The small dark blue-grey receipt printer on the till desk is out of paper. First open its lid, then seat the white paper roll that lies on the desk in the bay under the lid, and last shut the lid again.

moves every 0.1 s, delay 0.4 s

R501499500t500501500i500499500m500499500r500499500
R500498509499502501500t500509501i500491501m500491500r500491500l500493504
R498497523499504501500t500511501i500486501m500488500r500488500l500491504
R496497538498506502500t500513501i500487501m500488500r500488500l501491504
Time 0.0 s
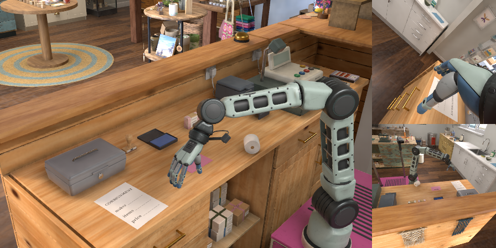C529 R503689503500600500431500427081t513490603i518589604m503590605r489590602l476588586e621639544

R495497548497508503500t500506500i500495500m500495500r500495500l501493503
R495496554497510504500t500505500i500497500m500495500r500495500
R496496555497510504500t500505500i500498500m500498500
R498497555497510504500t501516500i500491500m500495500
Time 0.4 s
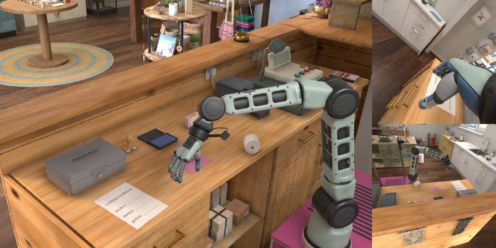C529 R502689512498600498427497431064t513500605i518576606m503578605r490578602l477579590e623638546

R499497555497510504500t500505500i500498500m500499500
R500497556497510504500t500497500i500502500m500499500
R501497555498511504500
R503497554498511505500
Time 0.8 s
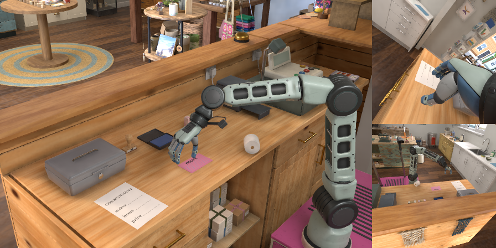C529 R500688536491599494418490443051t513509605i518571606m503574605r490574602l477575592e628638550

R505498555498511505500
R507497555498511505500
R509497554498510505500
R510498554498511505500
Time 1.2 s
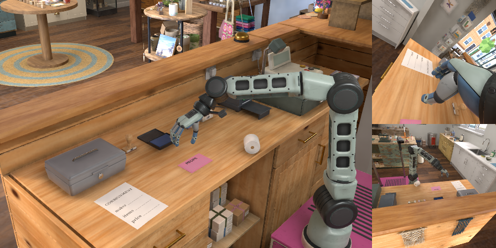C529 R500687560484598493411482458054t513507605i518573606m503573605r490574602l477575592e631637552

R511498554499511505500
R514498553499511505500
R515499552499511505500
R517498553499511505500
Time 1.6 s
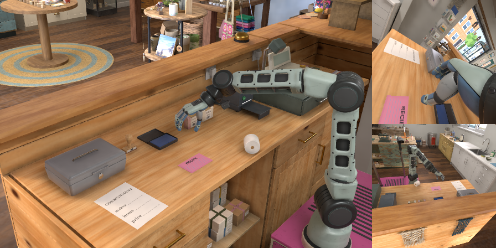C529 R504687584475597493407474473054t513506605i518573606m503573605r490574602l477575592e634637555

R519498552499511505500
R522499551500512506500
R523500549500512506500
R525499549500511505500
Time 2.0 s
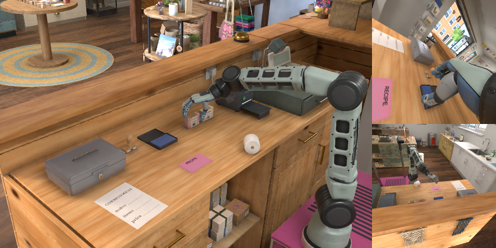C529 R510686607467594496406467489054t513506605i518573606m503573605r490574602l477575592e635637556

R526499548501511505500
R528499547501511505500
R530500545501511505500
R532500545501511506500
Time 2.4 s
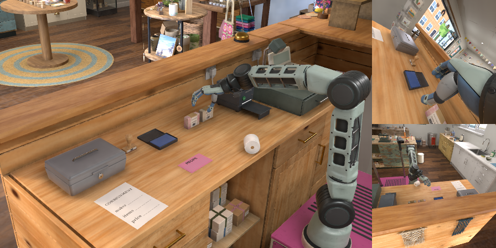C529 R521686630459591502409459506054t513506605i518573606m503573605r490574602l477575592e637637558

R533500544501511506500
R535500542501511505500
R536500541502511504500
R537501540502510504500
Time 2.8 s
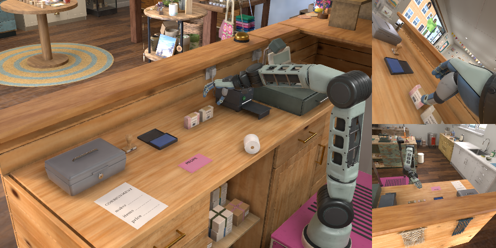C529 R534686650453588511415452520054t513506605i518573606m503573605r490574602l477575592e638637559

R538502538502510505500
R540501537502511505500
R542501536502510504500
R542501535502510504500
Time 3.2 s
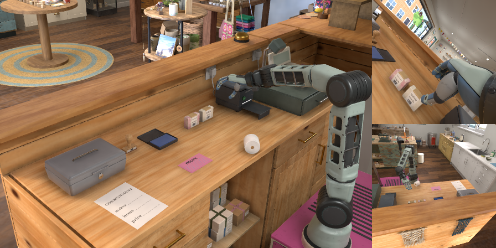C529 R550687668450584521422446532054t513506605i518573606m503573605r490574602l477575592e637637561

R542501533502510504500
R539501529503509504500
R535501526502508503500
R527501520501506502500
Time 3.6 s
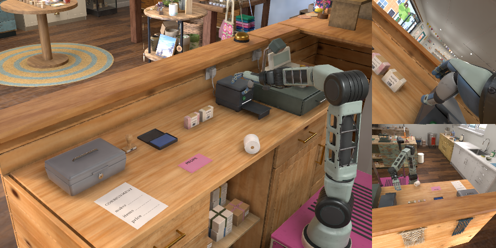C529 R568688684448580531432440542054t513506605i518573606m503573605r490574602l477575592e636638564

R519500513501504502500
R511500507501502501500
hold
hold
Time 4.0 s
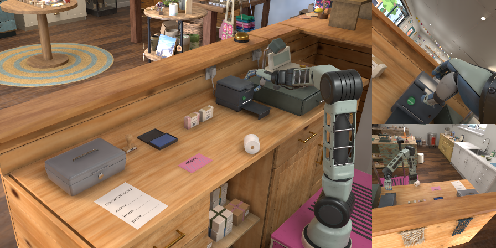C529 R583688695449576539440435547054t513506605i518573606m503573605r490574602l477575592e633638568

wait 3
R502498500
hold
hold
R500501500
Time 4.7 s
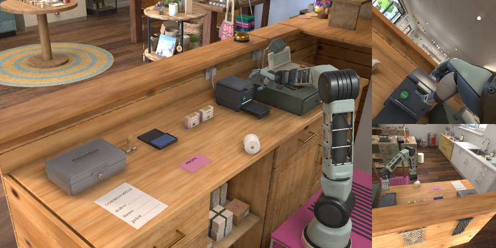C529 R585688697449576541441435548054t513506605i518573606m503573605r490574602l477575592e632639569

R496508503502500502500
R492516508503500504500e487504513
R488519512504501505500
R487515513504501505500
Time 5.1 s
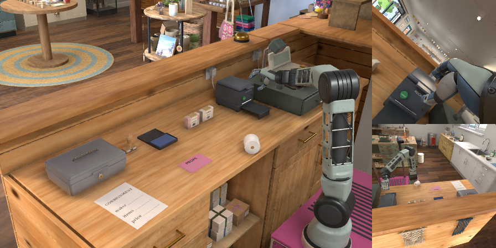C529 R586688697449576541441435548054t513506605i518573606m503573605r490574602l477575592e632639569

R487506511502500503500
R490497510501500502500
R495487506501500502500
R499480502
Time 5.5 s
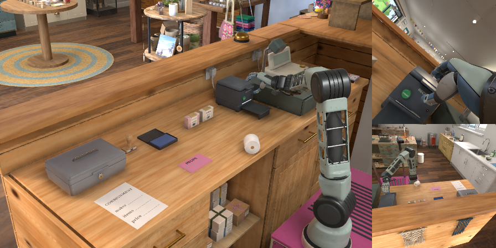C529 R580695702445570545446428544055t513506605i518573606m503573605r490574602l477575592e625641575

R500474500
R498471501500501500500
R496466504500501499500
R493463507499501498500
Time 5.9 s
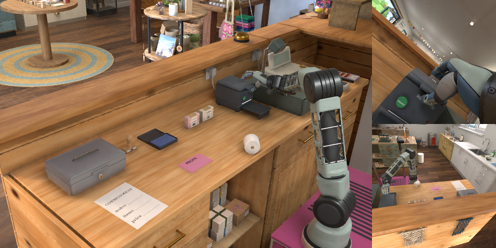C529 R577691705443568546447427543055t513506605i518573606m503573605r490574602l477575592e623642577

R489463511497502496500
R485463515496502495500
R481465518496501495500
R479469520496501495500
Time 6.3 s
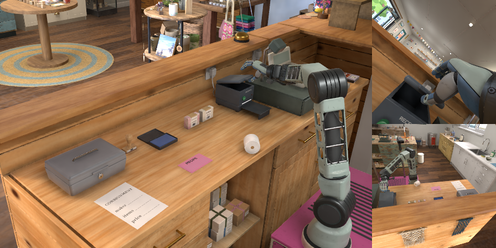C529 R575677707445569546447428544055t513506605i518573606m503573605r490574602l477575592e625641575

R477473522496502495500
R474475524496502495500t499500499
R473480526496501495500
R472484527496501496500
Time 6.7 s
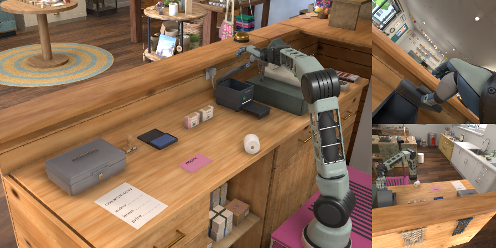C529 R567663715451576543442435550055t513506605i518573606m503573605r490574602l477575592e617644580

R471489527496502496500
R471493527496502495500t500500501
R475497525496501496500
R480499520497501497500
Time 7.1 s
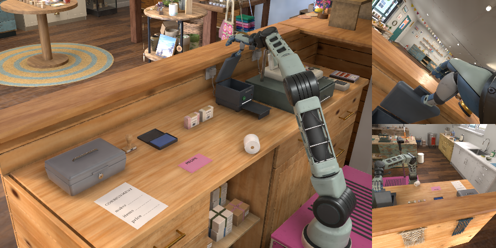C529 R555654726458583538439444555055t512505604i518573606m503573605r490574602l477575592e605653595

R486500514498501498500
R491500509
R496499505
R499499501
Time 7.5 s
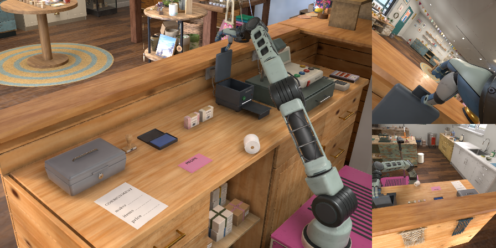C529 R544653737465587534436452560056t512505605i518573606m503573605r490574602l477575592e599667615

R501499500500500500500
R502499499
R502499497t500495500i500505500m500506500r500506500l499505498
R505499486499498499500t500486499i500514499m500514500r500513500l500507497
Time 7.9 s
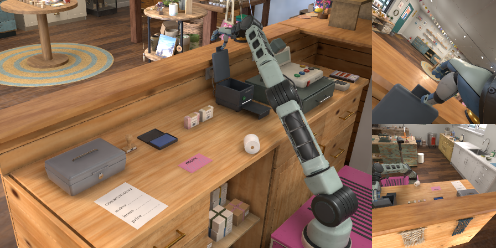C529 R541653740466588533436453561055t512505605i518573606m503573605r490574602l477575592e599672621

R508501473498495498500r500511500l499511495
R511502459497493497500r500508500e498471456
R513503451497493496500
R514503447497492495500m500501500l500502499
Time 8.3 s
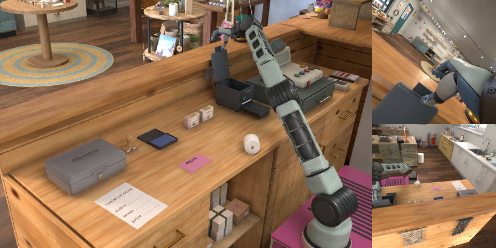C529 R541654737466589532435454561067t512500605i518579606m503579606r489580603l477578591e599670617

R515503447496492495500
R515503448496492495500
R515503448497491495500
R515503448497491495500
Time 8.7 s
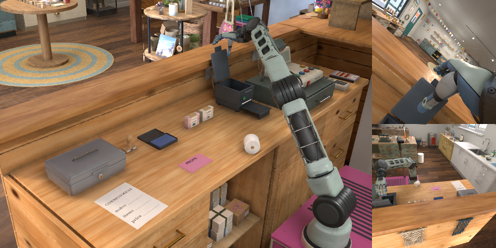C529 R546655717468592525427460555081t512491604i518587605m503587605r489587602l476586587e600656596

R515503448497492494500e528482463
R515503448497492494500e532484465
R514504448497492495500
R514505448497492495500
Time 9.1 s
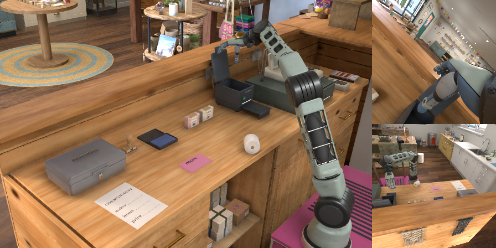C529 R552658693472595516418468547081t512491604i518587605m503587605r489588602l476586587e610645577

R514508448498492494500
R515511449498492494500
R515514450498492495500
R514518452499492495500
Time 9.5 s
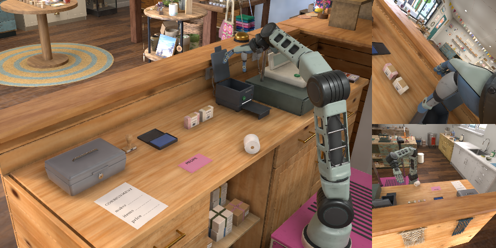C529 R557660670478597509410476537081t512491604i518587605m503587605r489588602l476586587e628638563

R513521452499492495500
R512524453498493495500
R512527456499493495500
R512530457499493495500
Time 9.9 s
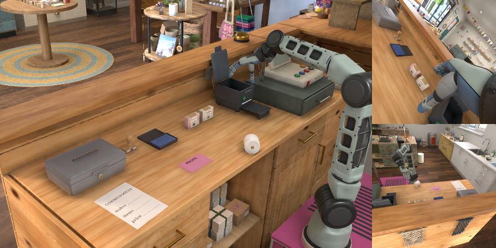C529 R562667648485599505405485527081t512491604i518587605m503587605r489588602l476586587e656637558

R512532459499494496500
R511535461499494496500
R510535464499494496500e519506493
R509533469499495496500
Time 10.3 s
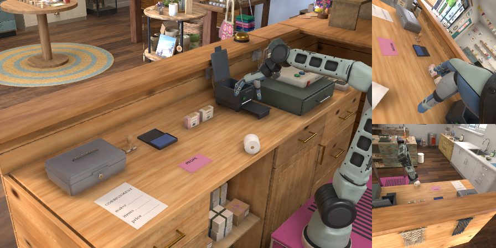C529 R567680628492600502402492517081t512491604i518587605m503587605r489588602l476586587e674640555

R508527475500496497500
R505519481500497498500
R503512488
R502506494
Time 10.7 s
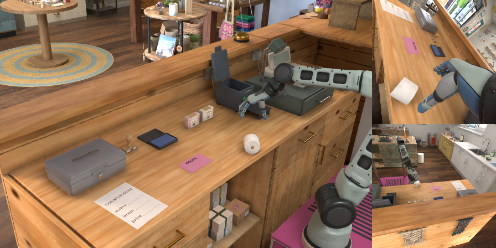C529 R571695612498600500400498508081t512491604i518587605m503587605r489588602l476586587e683643552

R501501498500499500500
hold
hold
hold
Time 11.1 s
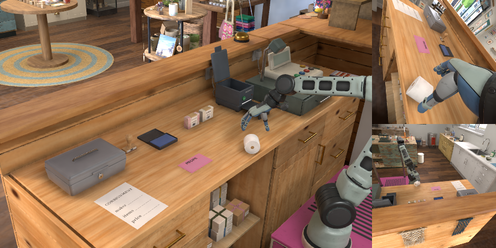C529 R572702606500600500400500506081t512491604i518587605m503587605r489588602l476586587e686644551

hold
R499508501500501500500
R498518501
R498525501
R499527501
R500526500
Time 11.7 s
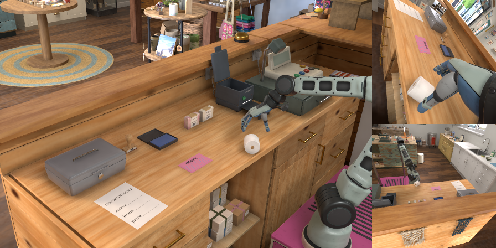C529 R572702606500600500400500505081t512491604i518587605m503587605r489588602l476586587e686644552

R500523500
R500517500
R501512500499501500500
R501505500
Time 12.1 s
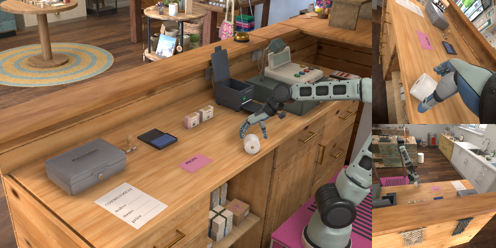C529 R571713606500600500400500506081t512491604i518587605m503587605r489588602l476586587e684643554

R501501500500500500500
hold
hold
Rt500506501i500495501m500496500r500497500l500497502
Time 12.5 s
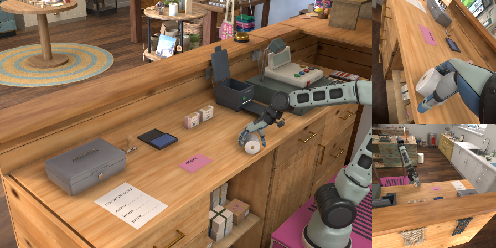C529 R571720606500600499400500506081t512491604i518587605m503587605r489588602l476586587e682643555

Rt500514501i500486501m500489500r500489500l500491504
Rm500488500r500489500l500491504
Rt500510500i500490500m500488500r500489500l501492503
Rt500499500i500503500m500501500r500495500
Rt501509501i500498501m500501500l500498501
Rt501521499i500492500m500499499
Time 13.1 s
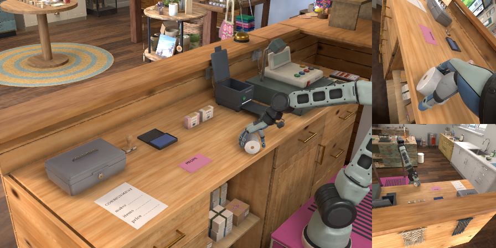C529 R571720606500600500400500506066t512500605i518578606m503580605r489581603l476581589e682643555

Rt501527498i499487500m500494500r500497500
R501497501m500495500
R500486503500501500500t500525496i500484499m500492499l500497500
R500473505500503500500r501495500
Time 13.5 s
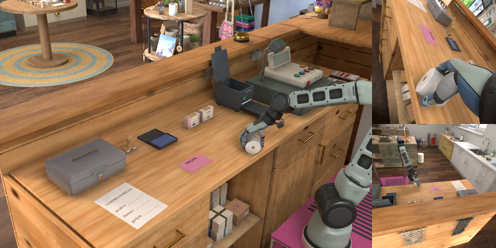C529 R571720606500600500400500506060t513504605i518576606m503577605r489575603l477576591e682643555

R500460508500505500500
R500452512500506500500i500486499e498499488
R499451519500506500500e492497490
R498455525500507500500
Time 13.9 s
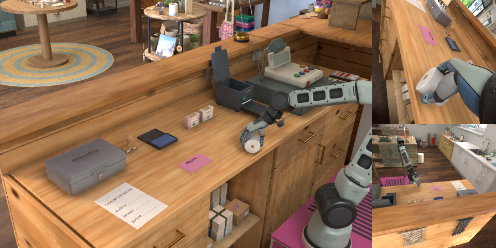C529 R571716607500600499400500507057t514506605i517575606m503575605r489576602l477574592e683643554

R497461534500508500500
R497467541500509500500
R496477545500509500500
R496484549500509500500
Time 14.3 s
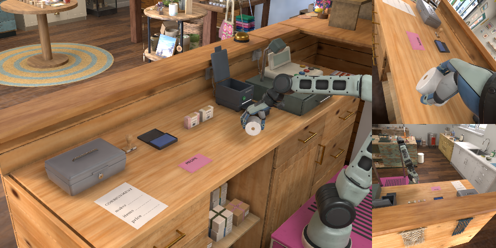C529 R571696613500600500401500516057t514506605i518574605m503575605r490575602l476573591e680642550

R496490552500509501500
R496495552501509501500
R495497552501509500500
R495497553500508500500t498525497l501499500
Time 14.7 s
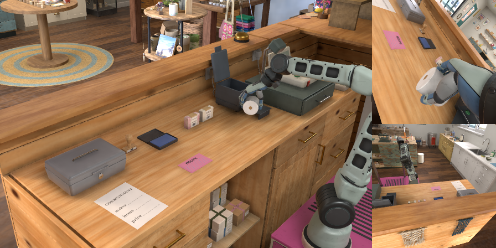C529 R569684632500600499404500530057t514506605i518574605m503575605r490575602l476573591e666638553

R496498553500508500500
R497498553501509500500
R496498552501509500500
R496498552500508500500
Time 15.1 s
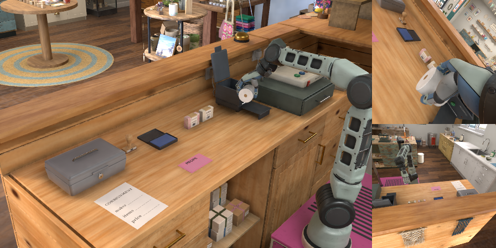C529 R568682655500600499409500542057t514506605i518574605m503575605r490575602l476573591e644637559

R496498553500508501500e456517535
R497498551500509501500
R498499551500509500500
R496502549501508500500
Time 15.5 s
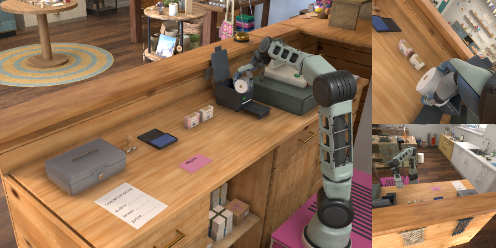C529 R566681678500600500415500553057t513505605i518574605m503575605r490575602l477574591e618641570

R497506542501506500500
R499509534500504500500
R500509523t500526497m501494500l499499501
R500507514501501501500
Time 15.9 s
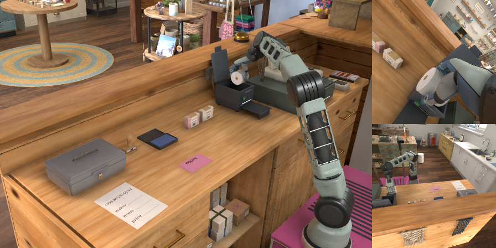C529 R565681701500600499423500564057t512505605i518574605m503575605r490575602l477574591e604650588

R500503507
R501500502500501500500
hold
R501498499
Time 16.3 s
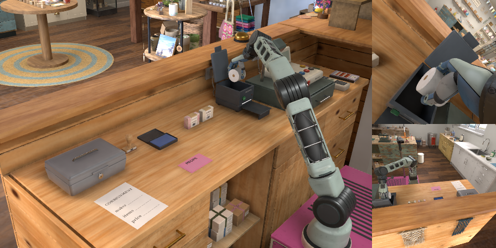C529 R564685714500600500426500567057t512505605i518574605m504575605r490575602l477574592e600656598

hold
hold
R501509499
R501519499
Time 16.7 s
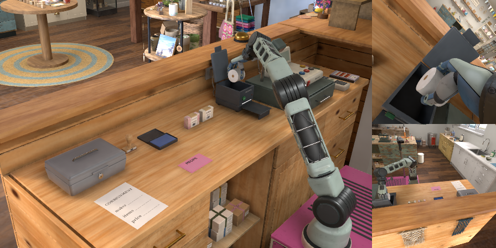C529 R564686716500600500427500568057t512505605i518574605m504575605r490575602l476574592e600657598

R502525499
R502527500t501526497l501499500
R502527500
R501526499
R501522499
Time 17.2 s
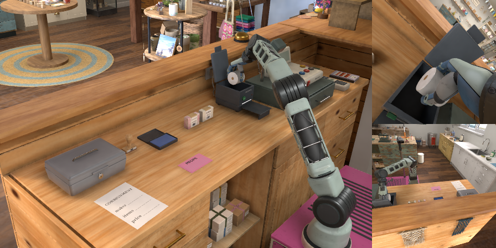C529 R563692715500600500427500568057t512505605i518574605m504575605r490575602l476574592e599656597

R501517499
R502512499
R501508499
R501504500
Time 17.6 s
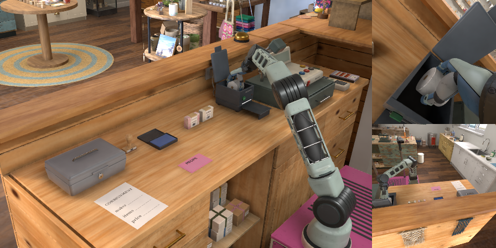C529 R564704715500600500427500568057t513505605i518574605m504575605r490575602l477574592e599656596

hold
hold
hold
Rt500513499i500493500m500497500r500498500
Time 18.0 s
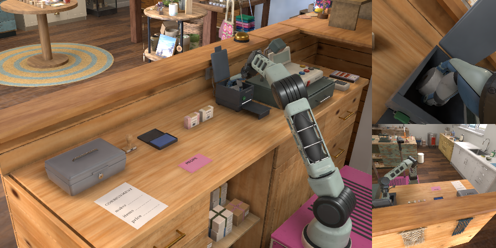C529 R564710715500600500427500568057t513505605i518574605m504575605r490575602l477574592e598656596

Rt499500500i500500501m500499500r500500501l500501500
R501500500500500500500t500498500i500501500m500502500r500502500
Rt500498500i500503500m500503500r500503500l500503499
Rt500497500i500504499m500504500r500504500l500504499
Rt500494500i500506500m500506500r500506500l500507497
Rt499494500
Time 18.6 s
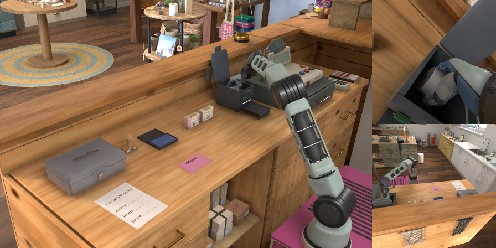C529 R564710715500600500427500568059t513504605i518576606m504575605r490576603l477575592e598657596

Rl500504498
hold
Ri499500500l499503499
R501491499m499500500
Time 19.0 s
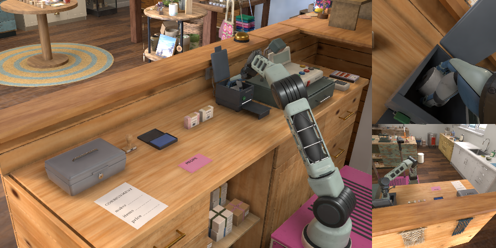C529 R564710715500600500427500568070t513498605i518581605m504581605r490581603l477580590e598657596

R501479499e498500499
R501466500
R501457501501500500500
R501451502503499502500
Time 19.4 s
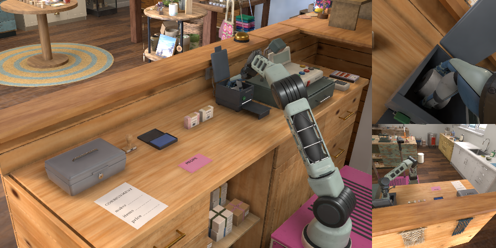C529 R564710715500600500427500568074t513496605i518582606m504582605r490583603l477582589e599656596

R499449502505499506500
R497448504507498509500
R496448506509498511500
R494449508510497513500
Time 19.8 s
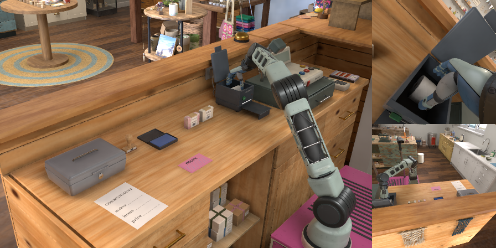C529 R564694715500600501427499568074t513496605i517582606m503582605r490583603l477583588e600656596

R493449510511497513500
R487457515509497512500
R479469520507497510500
R475482525505498507500
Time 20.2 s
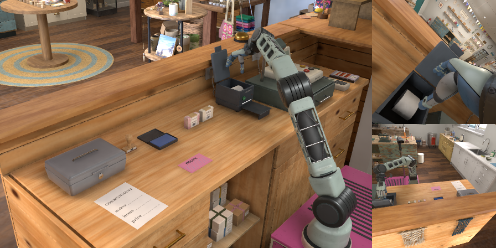C529 R561671718486598513426481565074t513496605i517582606m503582605r490583603l477583588e606654597

R475492525
R479499521501499501500
R485502515500498501500
R492501509500499501500
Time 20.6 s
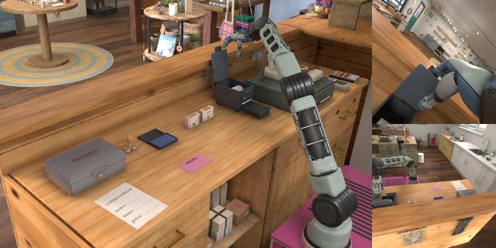C529 R553655726470592524428462557074t513496605i517582606m503582605r490583603l477583588e606659608

hold
hold
hold
hold
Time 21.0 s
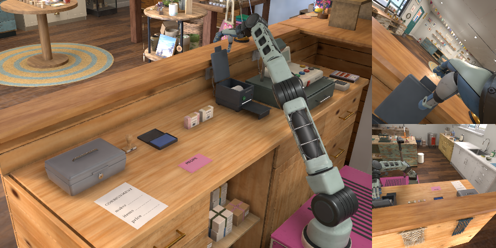C529 R545655734468592525427460556074t513496605i517582606m503582605r490583603l477583588e605670621

R502510499499498499500t500507500i500492500m500492500r500493499l500493503
R504519497499496498500t500511500i500489500m500488500r500490499l500490503
R508516494499496499500t500510500i500489500m500488500r500489500l500489503e496490486
R513508490499497499500t500510500i500490500m500490500r500489500l500493501
R519500483t500503500i500503500m500495500r500495500l500495500
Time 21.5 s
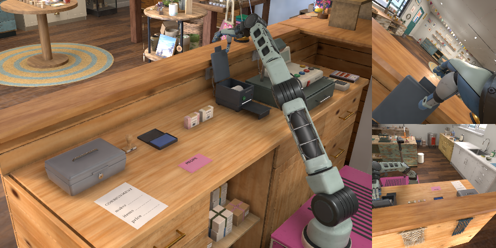C529 R544655735468592525427460555073t513496605i517582606m503582605r490582603l477583589e605669621

R526494476t500502500m500496500r500496500
R529494472t500502500l500498500
R529499473501499501500t500503500
R528505475503499505500t500503500i500501500
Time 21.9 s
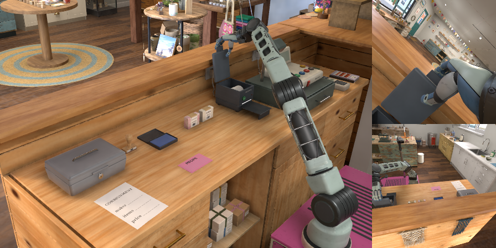C529 R548662731469593521423462552047t513509605i517569606m503568605r490569602l477570592e605663613

R526509477505500508500t500505499i500497500m500498500
R521511481506500510500t500502500i500498500m501500500
R518512483507499511500i500490500m500501500
R517514486507499511500t500508499i500497500m500499500
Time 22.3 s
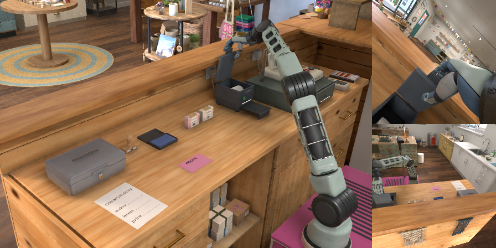C529 R560661720467592523424460551047t513511605i517575606m503565605r490566602l477568592e612651595

R517516486507500512500t500499500m500501500
R517520486507500511500t500501500i500499500m500500499
R517525487507500510500t500496500i500496500m500501500
R516530490505500508500
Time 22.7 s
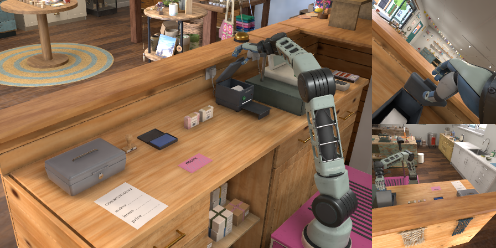C529 R568666712453583531431444546041t513514605i517569606m503565605r490566602l477568592e623643583

R513532492503499505500
R509531494
R507527496
R505523497
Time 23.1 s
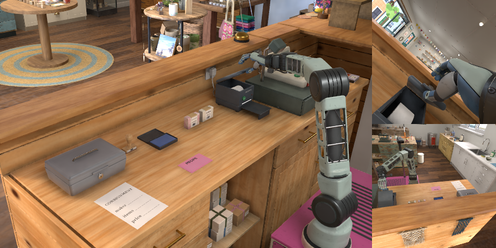C529 R574676706441571540441429539039t513514605i517567606m503565605r490566602l477568592e629641578

R503520498
R503516499
R503512499500500501500
R502506499
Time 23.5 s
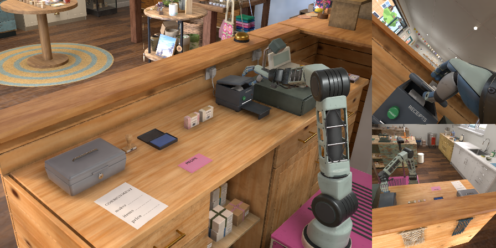C529 R578689704439568540443427537040t513513604i517566606m503566605r490566602l477568592e628642580

hold
hold
R509495492499500499500t500496500i500504500m500504500r500504500l500504500
R517489485498500497500t500487500i500512500m500512500r500512500l500511498
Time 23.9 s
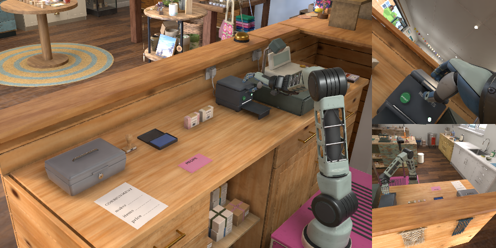C529 R578696703438568540443426537040t513513604i517566606m503566605r490566602l477568592e627642582

R522479481498500497500t500481500i500520499m500520500r500516500l499517495
R522470481498499497500t500480499i500519499m500520500r500516500l499515494
R521462482
R518459484499500498500r500507500l500504498
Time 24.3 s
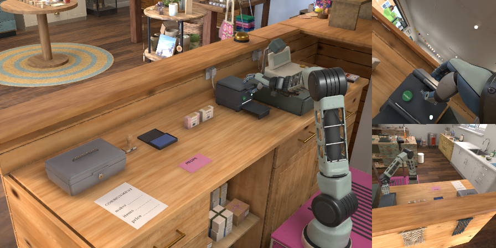C529 R581695701439569539442428538043t513512604i517568606m503568605r490568602l477570592e630641578

R515464487r500505500
R512471490
R509479493499500499500
R507485496
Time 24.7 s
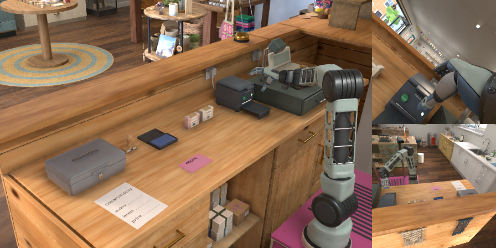C529 R589681693442572537440431539081t513490604i517588604m503589606r490586603l476587586e640638566

R504492498
hold
hold
hold
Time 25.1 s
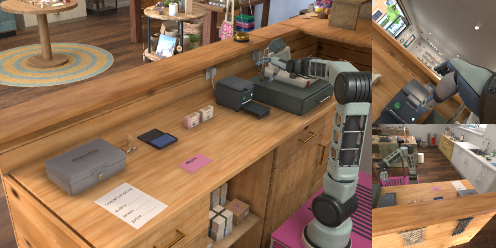C529 R594670689443574537438432540081t513489603i517589604m503590605r490591603l476588586e644637561

hold
hold
hold
hold
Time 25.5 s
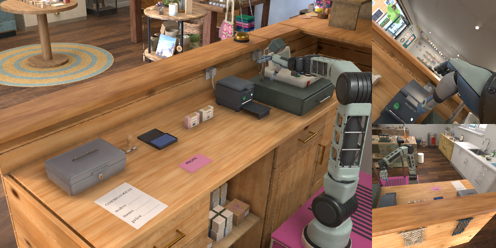C529 R594669688443574537438432540081t513489603i517589604m503590605r490591603l476588586e645637560

hold
hold
hold
hold
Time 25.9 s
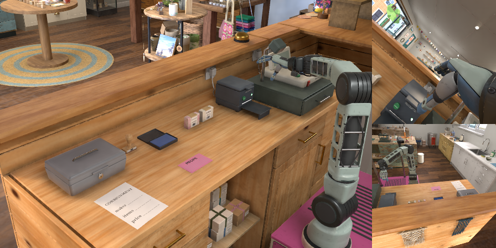C529 R594669688443574537438432540081t513489603i517589604m503590605r490591603l476588586e645637560

hold
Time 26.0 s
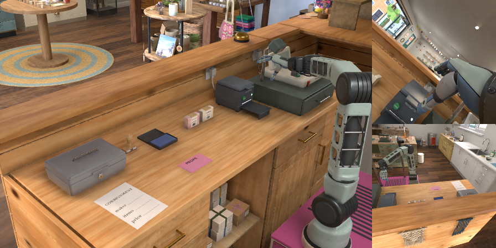C529 R594669688443574537438432540081t513489603i517589604m503590605r490591603l476588586e645637560

hold
hold
hold
hold
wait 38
done
